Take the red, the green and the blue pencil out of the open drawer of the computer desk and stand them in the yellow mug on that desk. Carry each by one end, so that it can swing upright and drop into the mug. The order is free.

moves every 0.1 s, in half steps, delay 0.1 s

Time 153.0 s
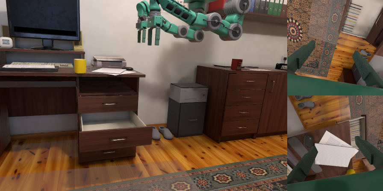C513 R494487647500600500532500405104e574459683 L512493542500600500468500595104e599454571

hold
B501501503
B503505512
B507511525
B510516538
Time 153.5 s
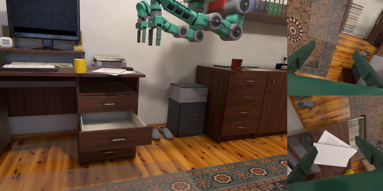C513 R494487643500600500534500406104e573459682 L514493539500600500466500594104e600454570

B513521548
B515525557
B516528565
B517530570
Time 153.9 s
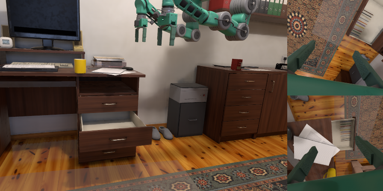C513 R493487611500600500548500412104e566459664 L529493511500600500452500588104e608454557

B519532574
B519533576
B519533576
B518532574
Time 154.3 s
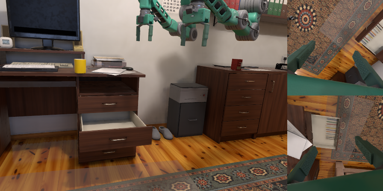C513 R500486566500600500567500426104e560459635 L559493477500600500433500574104e625454540

B517530568
B516527562
B514523553
B511519544
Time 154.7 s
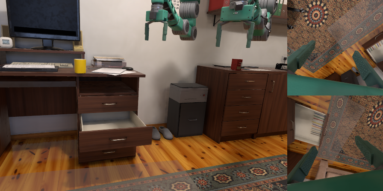C513 R514487532500600500579500439104e560459606 L588493455500600500421500561104e644454527

B508514533
B505508520
hold
hold
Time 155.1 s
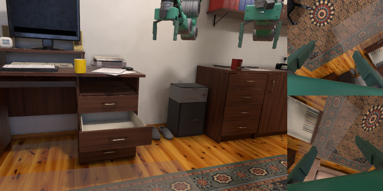C513 R525487513500600500585500448104e563459593 L607493445500600500415500552104e654454523

hold
hold
hold
hold
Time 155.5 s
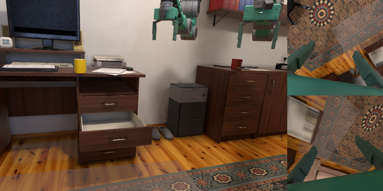C513 R525487514500600500585500448104e563459593 L606493445500600500415500552104e654454523

hold
R491508514500500500460
R481518532500498500460
R466532557500494500460
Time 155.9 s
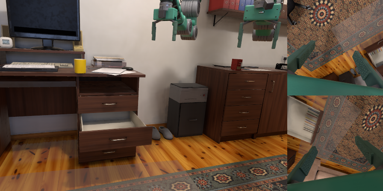C513 R523488516500600500585500448104e563460593 L606493445500600500415500552104e654454523

R454542574500488500500
R447554586500480500500
R441564595501472501460
R444572595503466500460
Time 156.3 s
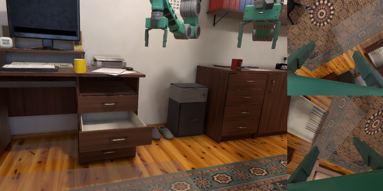C513 R513497532500600499591500458089e564467603 L606493445500600500415500552104e654454523

R445578593501462499460
R445584588500458500460
R447588583501456501460
R451594579501454501460
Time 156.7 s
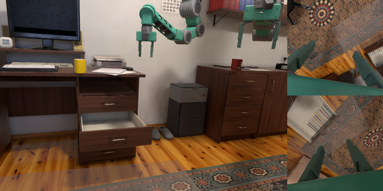C513 R501515551501600499599499486053e567475613 L606493445500600500415500552104e654454523

R455598575501456501468
R457602568501460501500
R460608563501462501500
R463614557499466501500
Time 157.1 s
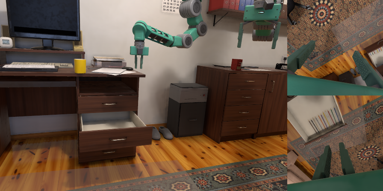C513 R492536567501600500598499518017e570481618 L606493445500600500415500552104e654454523

R469616551499474501500
R472620546501484501500
R473622539501490501500
R479618531
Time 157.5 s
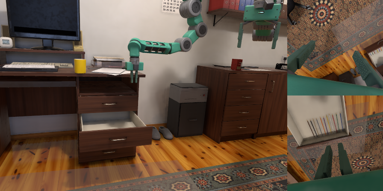C513 R485561578501600500594499535017e569487619 L606493445500600500415500552104e654454523

R484602524
R490580515
R493554507
R494526503
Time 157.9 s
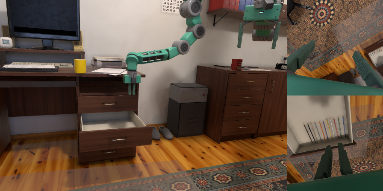C513 R482581582501600500593499536017e566492618 L606493445500600500415500552104e654454523

Re506514503
R500500500
hold
hold
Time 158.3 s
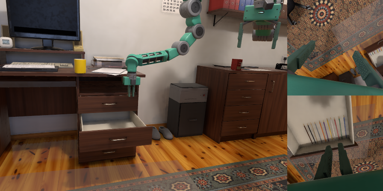C513 R482583582500600500593500536017e565494618 L606493445500600500415500552104e654454523

R500506500e504512502 L500506500e500506500
R500516500e504520502 L500516500e500514500
R500528500e501532501 L500530500e500530500
R500538500e500540500 L500538500e500540500
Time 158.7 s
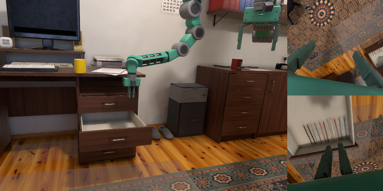C513 R482585582500600500593500536017e566496618 L606495445500600500415500552104e654455523

R500548500e501550501 L500550500e500550500
R500556500e500550500 L500556500e500554500
R500558500e499548499 L500558500e501554501
R500554500e500548500 L500552500e501550501
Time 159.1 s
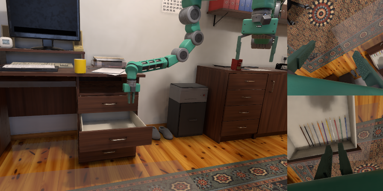C513 R482597582500600500593500536017e565505618 L606506445500600500415500552104e654465523

R499546499e501546501 L500546500e500546500
R499544499e501546501 L500544500e500546500
R500546500e501546501 L500546500e500546500
R500546500e501546501 L500548500e500546500
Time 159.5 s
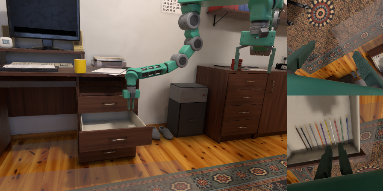C513 R482607582500600500593500536017e565515618 L606516445500600500415500552104e654475523

R501546501e501544501 L501548501e500546500
R500542500e501544501 L500544500e500544500
R500542500e501544501 L500542500e500542500
R500544500e501544501 L499542501e500544500
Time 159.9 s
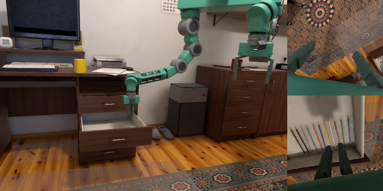C513 R482616582500600500593500536017e565525618 L606526445500600500415500552104e654485523

R500546500e501544501 L499544501e500546500
R500542500e501544501 L500544500e500544500
R500536500e503542500 L500538500e500540500
R500526500e504536502 L500526500e499530499
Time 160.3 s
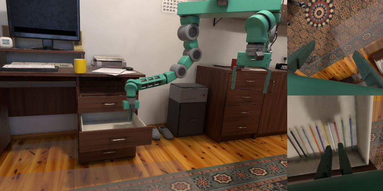C513 R482626582500600500593500536017e565535618 L606536445500600500415500552104e654495523

R500514500 Le499516499
hold
hold
L500502500
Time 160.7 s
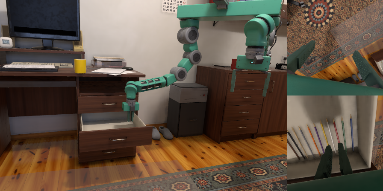C513 R482628582500600500593500536017e566540618 L606538445500600500415500552104e654499523

hold
hold
R500510508
R499524520
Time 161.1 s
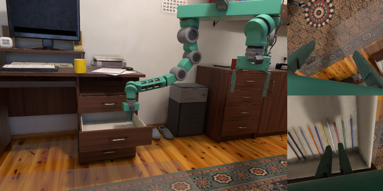C513 R482628582500600500593500536017e565540618 L606538445500600500415500552104e654499523

R498546532
R496566540500502500500
R499570534
R498556518
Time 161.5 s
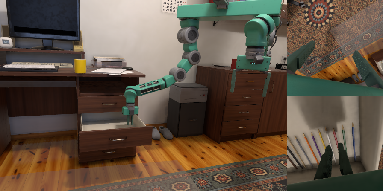C513 R481639589501600500594499535017e564541619 L606538445500600500415500552104e654499523

R498536507
hold
hold
hold
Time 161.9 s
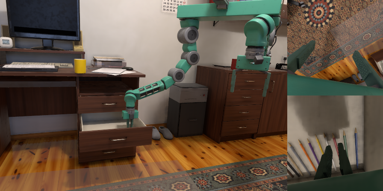C513 R481646591500600500594500535017e562542618 L606538445500600500415500552104e654499523

R500504500
R500516497
R500530497
R500536500499500501500
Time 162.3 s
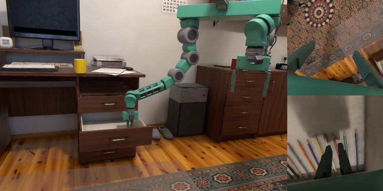C513 R481647591500600500594500535017e562543618 L606538445500600500415500552104e654499523

R500536500
R501528501
R500516500
R500510500
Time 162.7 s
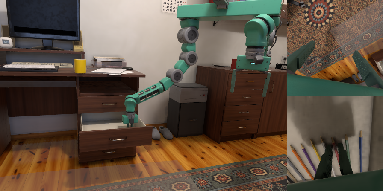C513 R481654591500600500594500535017e559543617 L606538445500600500415500552104e654499523

R499506499500500500484
R500506500
R500506500
hold
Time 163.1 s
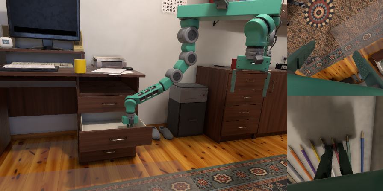C513 R481656591500600500594500535017e558543617 L606538445500600500415500552104e654499523

hold
hold
hold
hold
hold
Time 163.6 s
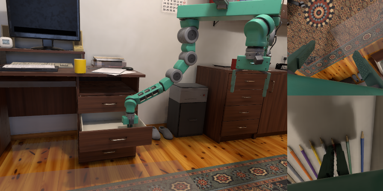C513 R481656591500600500594500535007e558543617 L606538445500600500415500552104e654499523

hold
R500484503
R498460504
R497426506
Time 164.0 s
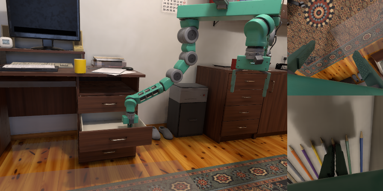C513 R481654591500600500594500535006e558543617 L606538445500600500415500552104e654499523

R498400507
R498380504
R499368499
R500364489503500500500
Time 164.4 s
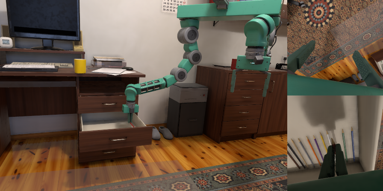C513 R481631592499600499594501535005e567541620 L606538445500600500415500552104e654499523

R502364479504498502500
R504368469507494504500
R501368463511492509500
R498368458515490513500
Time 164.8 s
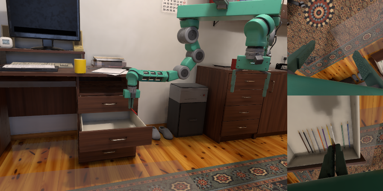C513 R481603587495600503593503538005e571537621 L606538445500600500415500552104e654499523

R496368457518486516500
R491368462522482520500
R484366466525482523500
R480364473525480526500
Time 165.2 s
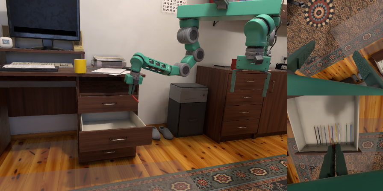C513 R480575579480597515587510548005e571532619 L606538445500600500415500552104e654499523

R472362479527478529500
R462362489532476531500
R451362494532476531500
R438366504532476533500
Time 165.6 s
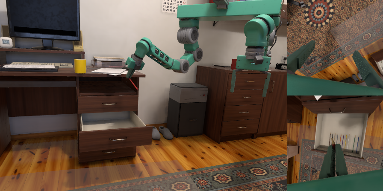C513 R473546575457585529575516565005e568525615 L606538445500600500415500552104e654499523

R427374513532474533500
R419382522532474533500
R407386527530474535500
R399394532530476535500
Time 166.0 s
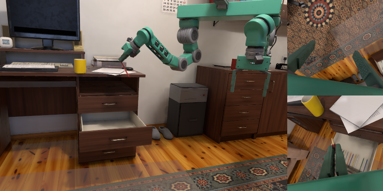C513 R457519578433565536557515581005e564521611 L606538445500600500415500552104e654499523

R391402537529476533500
R389414539527478529500
R384420541525480526500
R381430543519482523500
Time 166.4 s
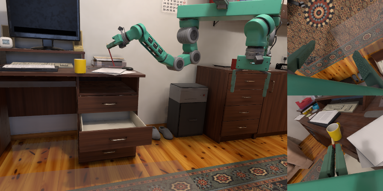C513 R434499586416541535541507591005e557521609 L606538445500600500415500552104e654499523

R377438545516482520500
R376450546514486517500
R376460546510490513500
R373472546505494509500
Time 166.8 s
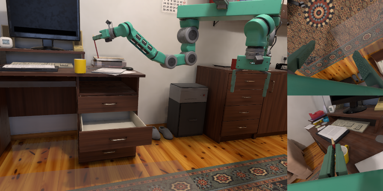C513 R408486595408526530531501595005e544518608 L606538445500600500415500552104e654499523

R371480544501496504500
R379494543
R393502538
R419510527
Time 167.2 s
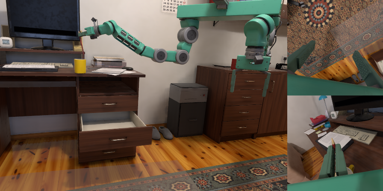C513 R382482604407523528529499596005e527508609 L605538445500600500415500552104e654499523

R447510517
R473512509
L501500499
hold
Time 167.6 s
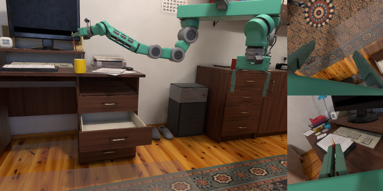C513 R372484608407523528529500596005e518502610 L606538445500600500415500552104e654499523

hold
hold
hold
R501516499
R504534496
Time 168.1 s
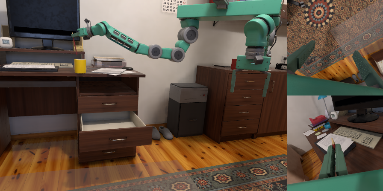C513 R372484608407523528529500596005e518502610 L606538445500600500415500552104e654499523

R510558493e518528499
R514570492e524534499
R516578491e527536502
R514576492
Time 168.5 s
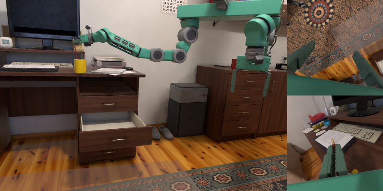C513 R374497606407523528529500596005e521507610 L606538445500600500415500552104e654499523

R511562495
R509548497500500500512
R507534499
R506528500
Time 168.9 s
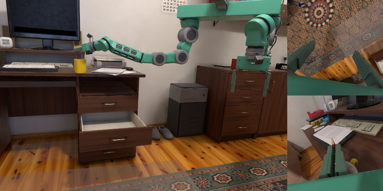C513 R377508605407523528528500596005e525514610 L606538445500600500415500552104e654499523

R503516500
hold
L500500500
hold
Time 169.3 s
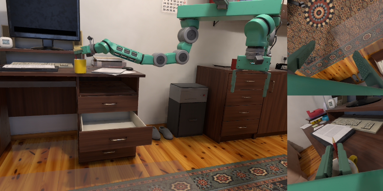C513 R377512605407523528528500596018e527516610 L606538445500600500415500552104e654499523

hold
hold
R519494493
R540486487
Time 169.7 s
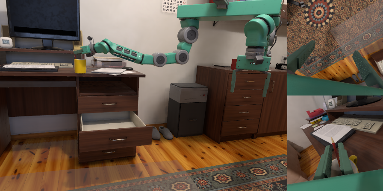C513 R378512605407523528529500596018e527516610 L606538445500600500415500552104e654499523

R568480479
R591474471
R611470466497504497500
R623474461495506494500
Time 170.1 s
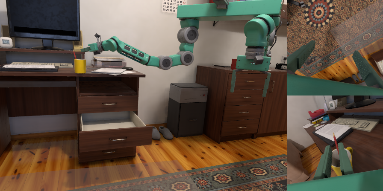C513 R394507600407523528528500596018e537520611 L606538445500600500415500552104e654499523

R627482457490510490500
R630492457485512484505
R629504456481516480500
R630518454478520477500
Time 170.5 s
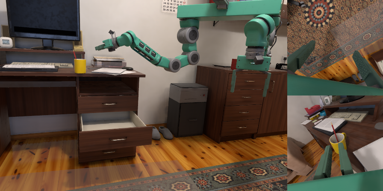C513 R418504592410531531534505594018e552524611 L606538445500600500415500552104e654499523

R630532454475524474500
R630544457473524471500
R626560458470526468500
R621574462468528467500
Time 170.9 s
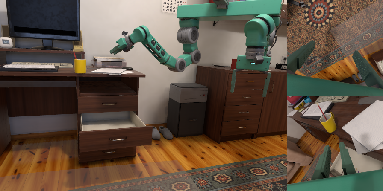C513 R449511582425555536551515585023e560523610 L606538445500600500415500552104e654499523

R608590469468528467500
R597604477467528465500
R581616487468528467500
R569626495467528465500
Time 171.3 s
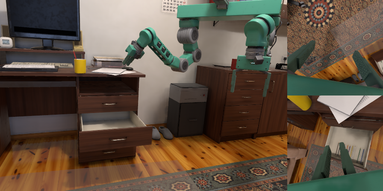C513 R471530576447578533570518569023e566523612 L606538445500600500415500552104e654499523

R557634502468528467500e521522525
R546636508468526467500
R538640517470526468500
R529634522471524472500
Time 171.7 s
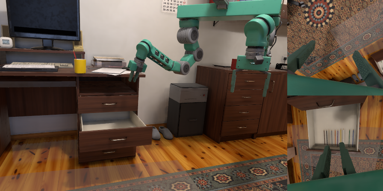C513 R481555577470593523584514552023e570529617 L606538445500600500415500552104e654499523

R522632526475520477500
R516630532479518478500
R510628537482514481500
R506628541483512485500
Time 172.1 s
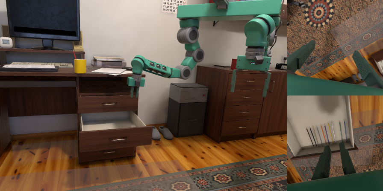C513 R486584582491599509593505536023e574537621 L606538445500600500415500552104e654499523

R502628540489508491500
R500630533493504496500
R499632523
R498634516
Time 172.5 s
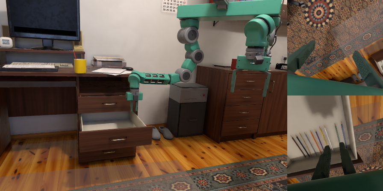C513 R487615591500600500596500529023e576543623 L606538445500600500415500552104e654499523

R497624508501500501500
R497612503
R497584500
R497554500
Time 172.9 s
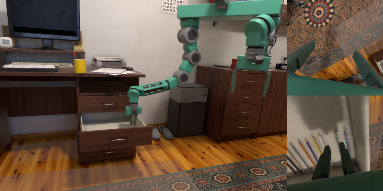C513 R487640593501600500596499529023e572546621 L606538445500600500415500552104e654499523

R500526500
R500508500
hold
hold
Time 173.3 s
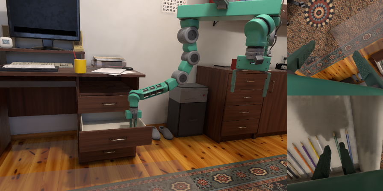C513 R487646593500600500596500529023e570547621 L606538445500600500415500552104e654499523

hold
hold
R490500510500500500493
R478500523
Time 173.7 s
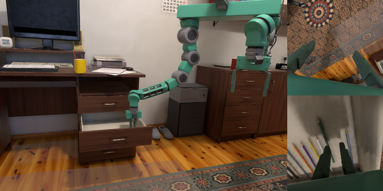C513 R487645593500600500596500529023e570547621 L606538445500600500415500552104e654499523

R466500534
R461504540
R468512533
R478522521
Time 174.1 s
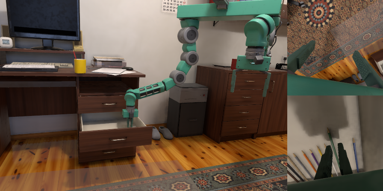C513 R481646599500600500596500529016e565547620 L606538445500600500415500552104e654499523

R491532508
R497534503
R500532503
R499522501
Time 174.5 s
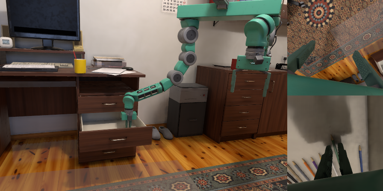C513 R478653602500600500596500529016e560546620 L606538445500600500415500552104e654499523

R500514500
R500508500499500501484
R500506500
R500504500500500500500
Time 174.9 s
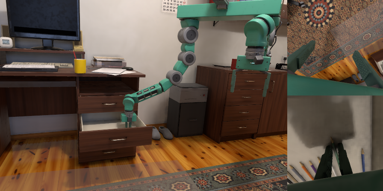C513 R478656602500600500596500529016e559547619 L606538445500600500415500552104e654499523

hold
hold
hold
hold
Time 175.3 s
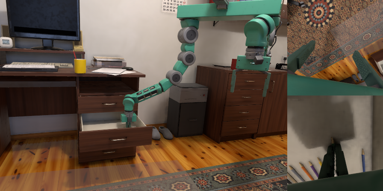C513 R478656602500600500596500529006e558547619 L606538445500600500415500552104e654499523

R502484496
R503462492
R505432487
R506410483
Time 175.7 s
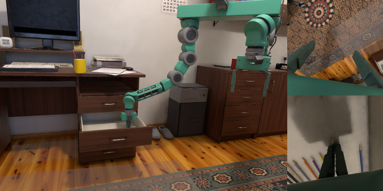C513 R478651601499600500596501529005e561547620 L606538445500600500415500552104e654499523

R506388478
R508378473
R508374468501500499500
R508376465503498500500
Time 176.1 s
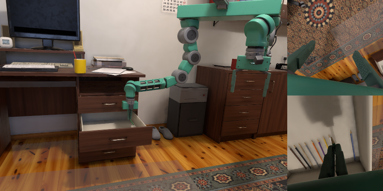C513 R480626596499600500596501529005e569545621 L606538445500600500415500552104e654499523

R507376461506494503500
R507378458510492507500
R504378455514488509500
R501378455518486513500
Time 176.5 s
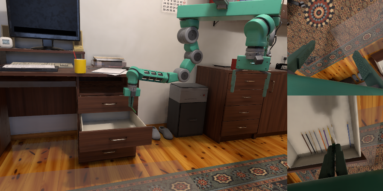C513 R481603589495600504594504533005e572542621 L606538445500600500415500552104e654499523

R493378457521484516500
R490376460524482519500
R485372467526478522500
R481370474529476525500
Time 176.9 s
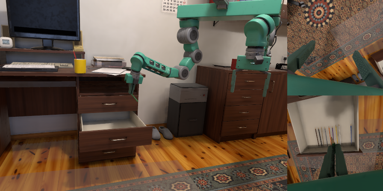C513 R480574579479596518588510546005e570537618 L606538445500600500415500552104e654499523

R474372481532476525500
R464370485533476526500
R454374492532474528500
R445378500532474528500
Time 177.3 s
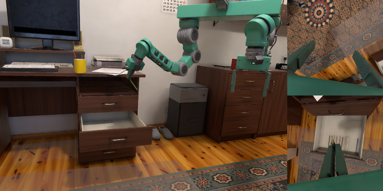C513 R475550575460586532577513562005e566531613 L606538445500600500415500552104e654499523

R436386505532474528500
R428388508533474529500
R416392510532472531500
R408398516532472531500
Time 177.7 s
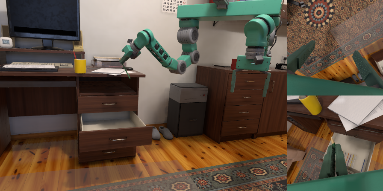C513 R461524576437567540561510578005e561527608 L606538445500600500415500552104e654499523

R399402521530474529500
R392408522529476528500
R386418525526476525500
R383426528525478523500
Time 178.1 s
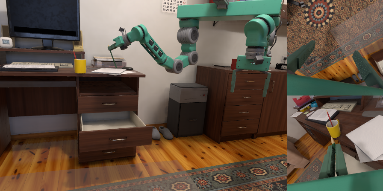C513 R437501581417541539543501591005e555525605 L606538445500600500415500552104e654499523

R382436529521480522500
R382446529516484517500
R379454532512488513500
R376462535510490510500
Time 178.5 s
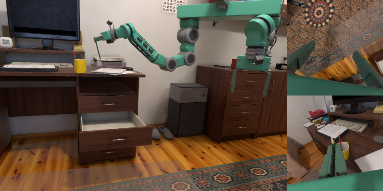C513 R412488587409524533532492594005e544522604 L606538445500600500415500552104e654499523

R376474535
R377486536500496503500
R386496534
R397504531
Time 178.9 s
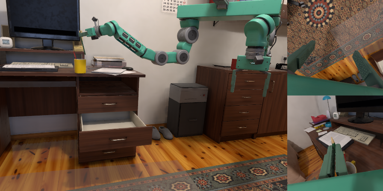C513 R386483594407520531529489595005e527512604 L606538445500600500415500552104e654499523

R423510523
R449512516
R477512508
R494508503
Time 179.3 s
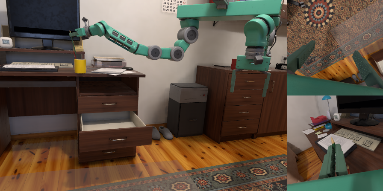C513 R372483598407520530529489595005e516504605 L606538445500600500415500552104e654499523

R500504500
hold
hold
hold
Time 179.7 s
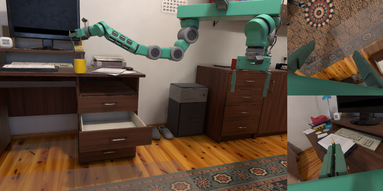C513 R371484598407520530528490595005e516503605 L606538445500600500415500552104e654499523

hold
R499502501
hold
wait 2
R503516500
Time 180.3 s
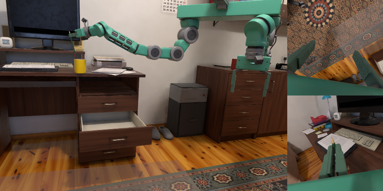C513 R371484598407520530529490595005e516503605 L606538445500600500415500552104e654499523

R507534499
R511558500
R516570502
R517582503
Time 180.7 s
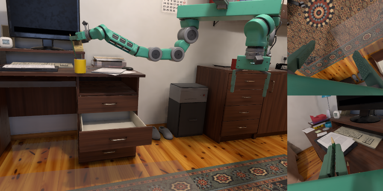C513 R372490598407520530528490595005e518507605 L606538445500600500415500552104e654499523

R516576502
R513564502
R510548502501500501512
R507536502
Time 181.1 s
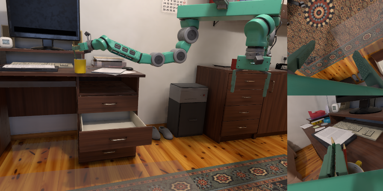C513 R375505599407520530528490595005e523516607 L606538445500600500415500552104e654499523

R506530500
R503514500
R501504501
hold
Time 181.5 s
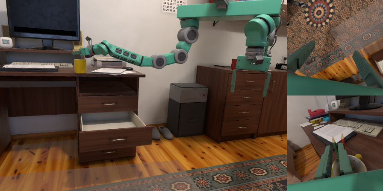C513 R377513599407519530528490595017e525519607 L606538445500600500415500552104e654499523

R500500500
hold
hold
hold
R517494495
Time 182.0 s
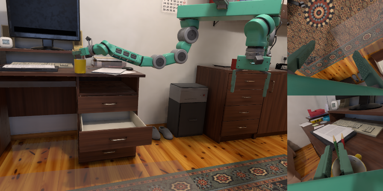C513 R377513599407519530529490595018e525519607 L606538445500600500415500552104e654499523

R539488488
R570480478
R593476470499500499500
R613472465496502496500
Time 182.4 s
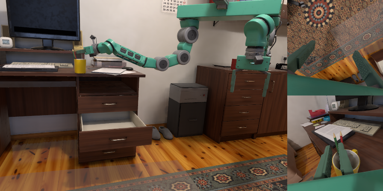C513 R388509596406519530528490595018e531522607 L606538445500600500415500552104e654499523

R621476465493506493500
R626484464489512488500
R630494463483516485540
R634504464479518481540
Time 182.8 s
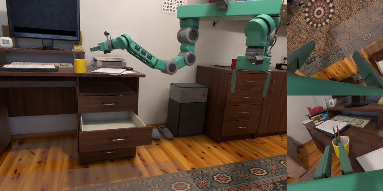C513 R414505588410527533532494594018e545528607 L606538445500600500415500552104e654499523

R635516466477520478540
R634530467472524474540
R631544470470528471540
R628556473468530469540
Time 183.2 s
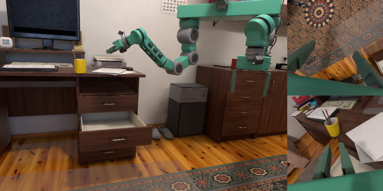C513 R443509581421548538546505589025e556528607 L606538445500600500415500552104e654499523

R621568477468528469539
R609582482467528468500
R598596487467530468500
R581606492467530468500
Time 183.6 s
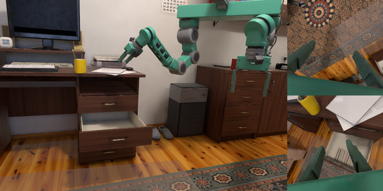C513 R467525577441572538564512576060e562528609 L606538445500600500415500552104e654499523

R569616498466530469500
R558624506466528469500
R551632510467528468500
R541634514468526469500
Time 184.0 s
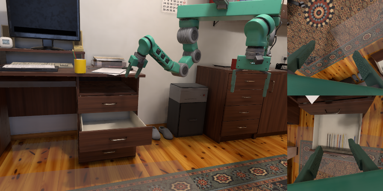C513 R481549577466590527581513557068e567532614 L606538445500600500415500552104e654499523

R532636519470524471500
R525632526472522474500
R519632532477520478500
R513628534479518484500
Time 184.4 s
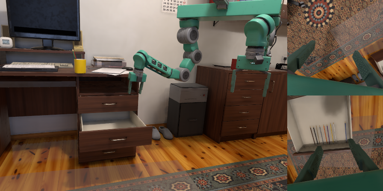C513 R487575581487598513591506542068e572541620 L606538445500600500415500552104e654499523

R509628538482514487500
R505628537488508490500
R500632533492506494500
R497630523
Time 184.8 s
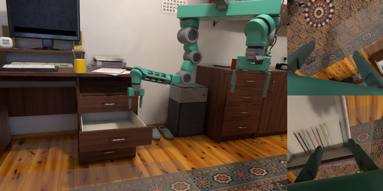C513 R489606589500600501595500531068e577547623 L606538445500600500415500552104e654499523

R498632516
R498624507
R498614504
R499584501
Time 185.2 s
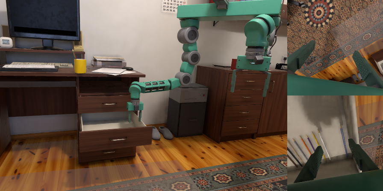C513 R489633592501600500595499530068e577549623 L606538445500600500415500552104e654499523

R497556500
R497528500
Re489482497
hold
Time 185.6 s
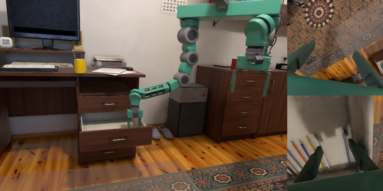C513 R489644592500600500595500530068e574550622 L606538445500600500415500552104e654499523

hold
R503512500
R504526499500498500500
R506536500
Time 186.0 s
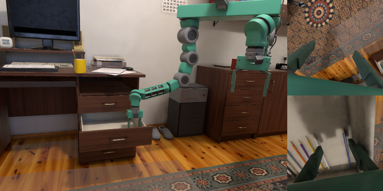C513 R489645592500600500595500530068e574550622 L606538445500600500415500552104e654499523

R503534500
R500526500
R500516500
R500510500
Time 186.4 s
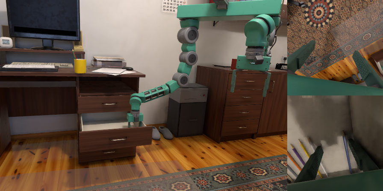C513 R490652592500600500595500531068e572550621 L606538445500600500415500552104e654499523

R499506499500500500496
R496502498
R492502497500500500484
R489504497
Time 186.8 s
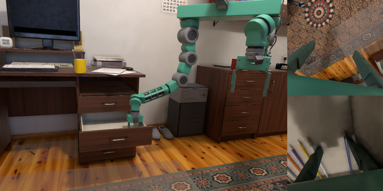C513 R489653592500600500595500531068e571550621 L606538445500600500415500552104e654499523

R489504497500500500475
R492504497
R497508500500500500479
R500508500
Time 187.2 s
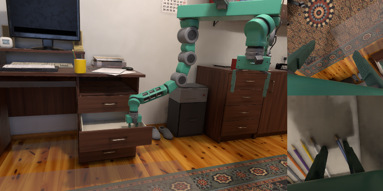C513 R487654591500600500595500531041e568550620 L606538445500600500415500552104e654499523

R500508500500500500482
R499506499
R499506499500500500476
R500506500
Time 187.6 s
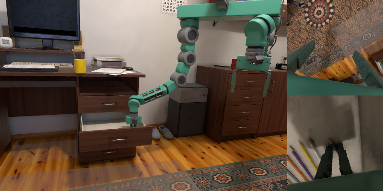C513 R487655591500600500595500531012e567550620 L606538445500600500415500552104e654499523

hold
R501504501
hold
hold
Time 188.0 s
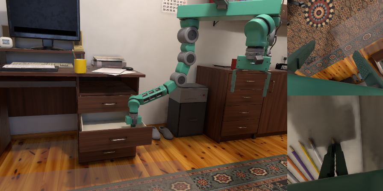C513 R487656591500600500595500531006e567550620 L606538445500600500415500552104e654499523

R501486504
R500464508
R497434511
R495410513
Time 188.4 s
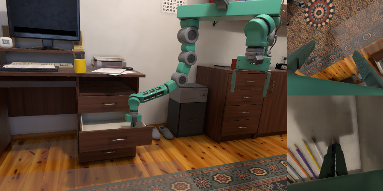C513 R487650592500600500595500531005e569550620 L606538445500600500415500552104e654499523

R496388507
R499376501
R499370493501500499500
R500370483503498500500
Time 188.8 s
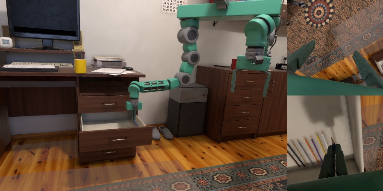C513 R486630594499600500595501531005e575549623 L606538445500600500415500552104e654499523

R502374473506496503500
R502376465510494507500
R501378460511492512500
R497378459514488515500
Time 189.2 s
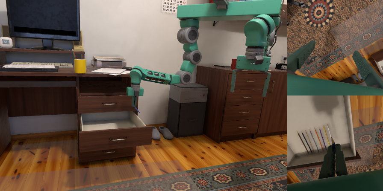C513 R487599588494600504594504534005e577547623 L606538445500600500415500552104e654499523

R493376460518486519500
R487372463521484522500
R481370468523482525500
R475372474525482526500
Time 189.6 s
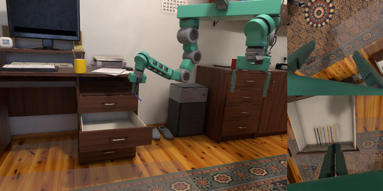C513 R485576581480597514589512543005e573543621 L606538445500600500415500552104e654499523

R467370482525480529500
R458370490527478532500
R448372500529478533500
R437374510529478533500
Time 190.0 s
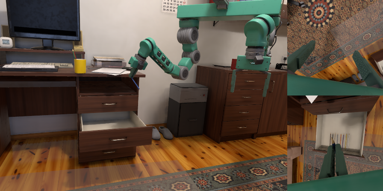C513 R477545577455585528576521561005e568538615 L606538445500600500415500552104e654499523

R429380518529478533500
R419386525530478535500
R410392533530476535500
R406402537529476533500
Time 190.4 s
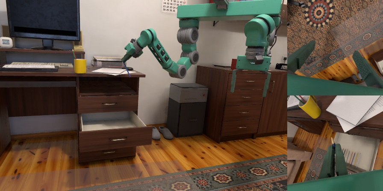C513 R461520581431564534560522577005e563535610 L606538445500600500415500552104e654499523

R400410540526478533500
R395418544523480530500
R393424546522482529500
R388430548521482525500
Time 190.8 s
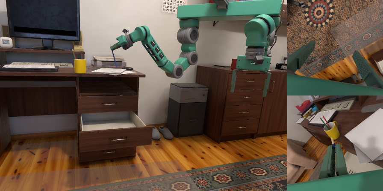C513 R440501590415541533543518589005e557534609 L606538445500600500415500552104e654499523

R388442548518484522500
R387448549514486520500
R384460549511490514500
R381466549507492510500
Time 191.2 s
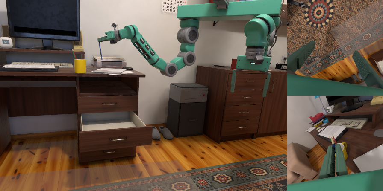C513 R416488600407524528531512594005e546532610 L606538445500600500415500552104e654499523

R380476548503494506500
R381486546
R388498542
R400506537
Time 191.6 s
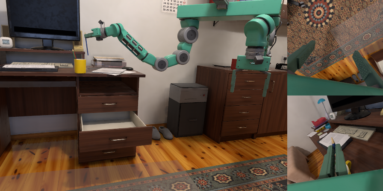C513 R391483610406520526528510595005e530523611 L606538445500600500415500552104e654499523

R424510525
R450510517
R477510508
R493508504
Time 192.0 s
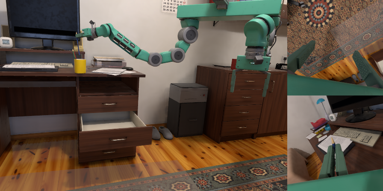C513 R376484614405520526528510595005e519515613 L606538445500600500415500552104e654499523

hold
hold
R502516496
R504534493
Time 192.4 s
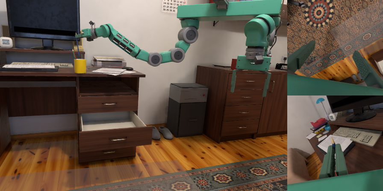C513 R376485615405520526528511595005e519515613 L606538445500600500415500552104e654499523

R507558490
R512572489501500501500
R513578488
R512574489
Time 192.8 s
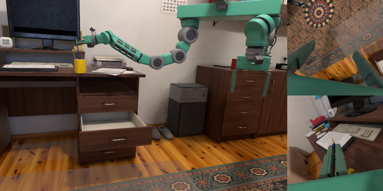C513 R378496613405520526528510595005e523521613 L606538445500600500415500552104e654499523

R510562490
R506548492500500500512
R504534493
R504530496
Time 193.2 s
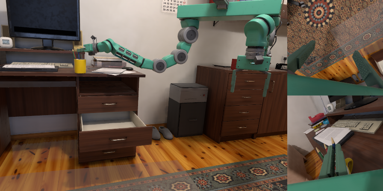C513 R380510610405519526528510595005e528526613 L606538445500600500415500552104e654499523

hold
R500504500
hold
hold
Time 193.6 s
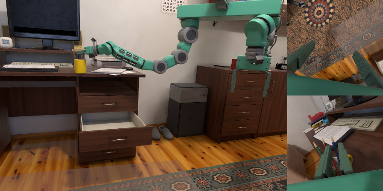C513 R380513610405520526528510595018e529528613 L606538445500600500415500552104e654499523

hold
hold
R516496496
R533492491500500500540
R556484483500500500540
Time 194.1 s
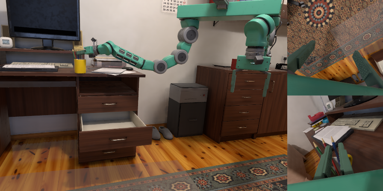C513 R381512610405520526528510595018e530528613 L606538445500600500415500552104e654499523

R574478479500500500540
R591466474500500500540
R598460473500502500540
R591456474500502500540
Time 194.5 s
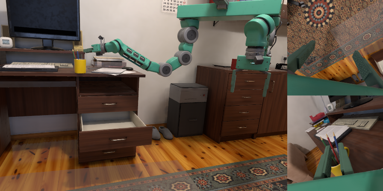C513 R396507606405520525528510596020e540533613 L606538445500600500415500552104e654499523

R580458477
R557468485
R537478490
R520490495
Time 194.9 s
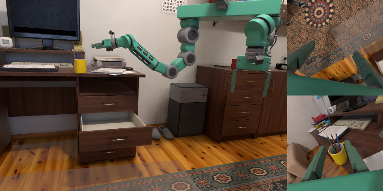C513 R413499601405519526528510595054e549536613 L606538445500600500415500552104e654499523

hold
hold
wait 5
R500498500
hold
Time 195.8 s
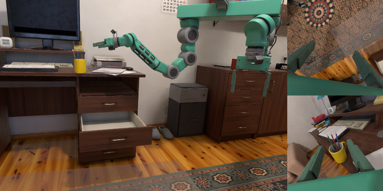C513 R416498601405520526529510595060e550536613 L606538445500600500415500552104e654499523

hold
hold
hold
hold
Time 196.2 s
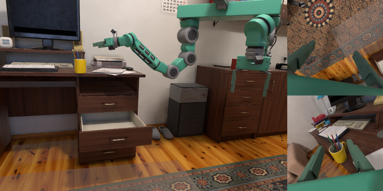C513 R416498601405520526529510595060e550536613 L606538445500600500415500552104e654499523

hold
hold
hold
hold
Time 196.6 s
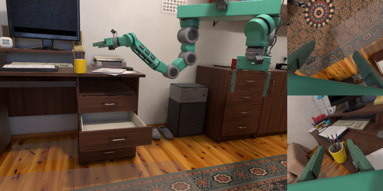C513 R416498601405520526529510595060e550536613 L606538445500600500415500552104e654499523

done
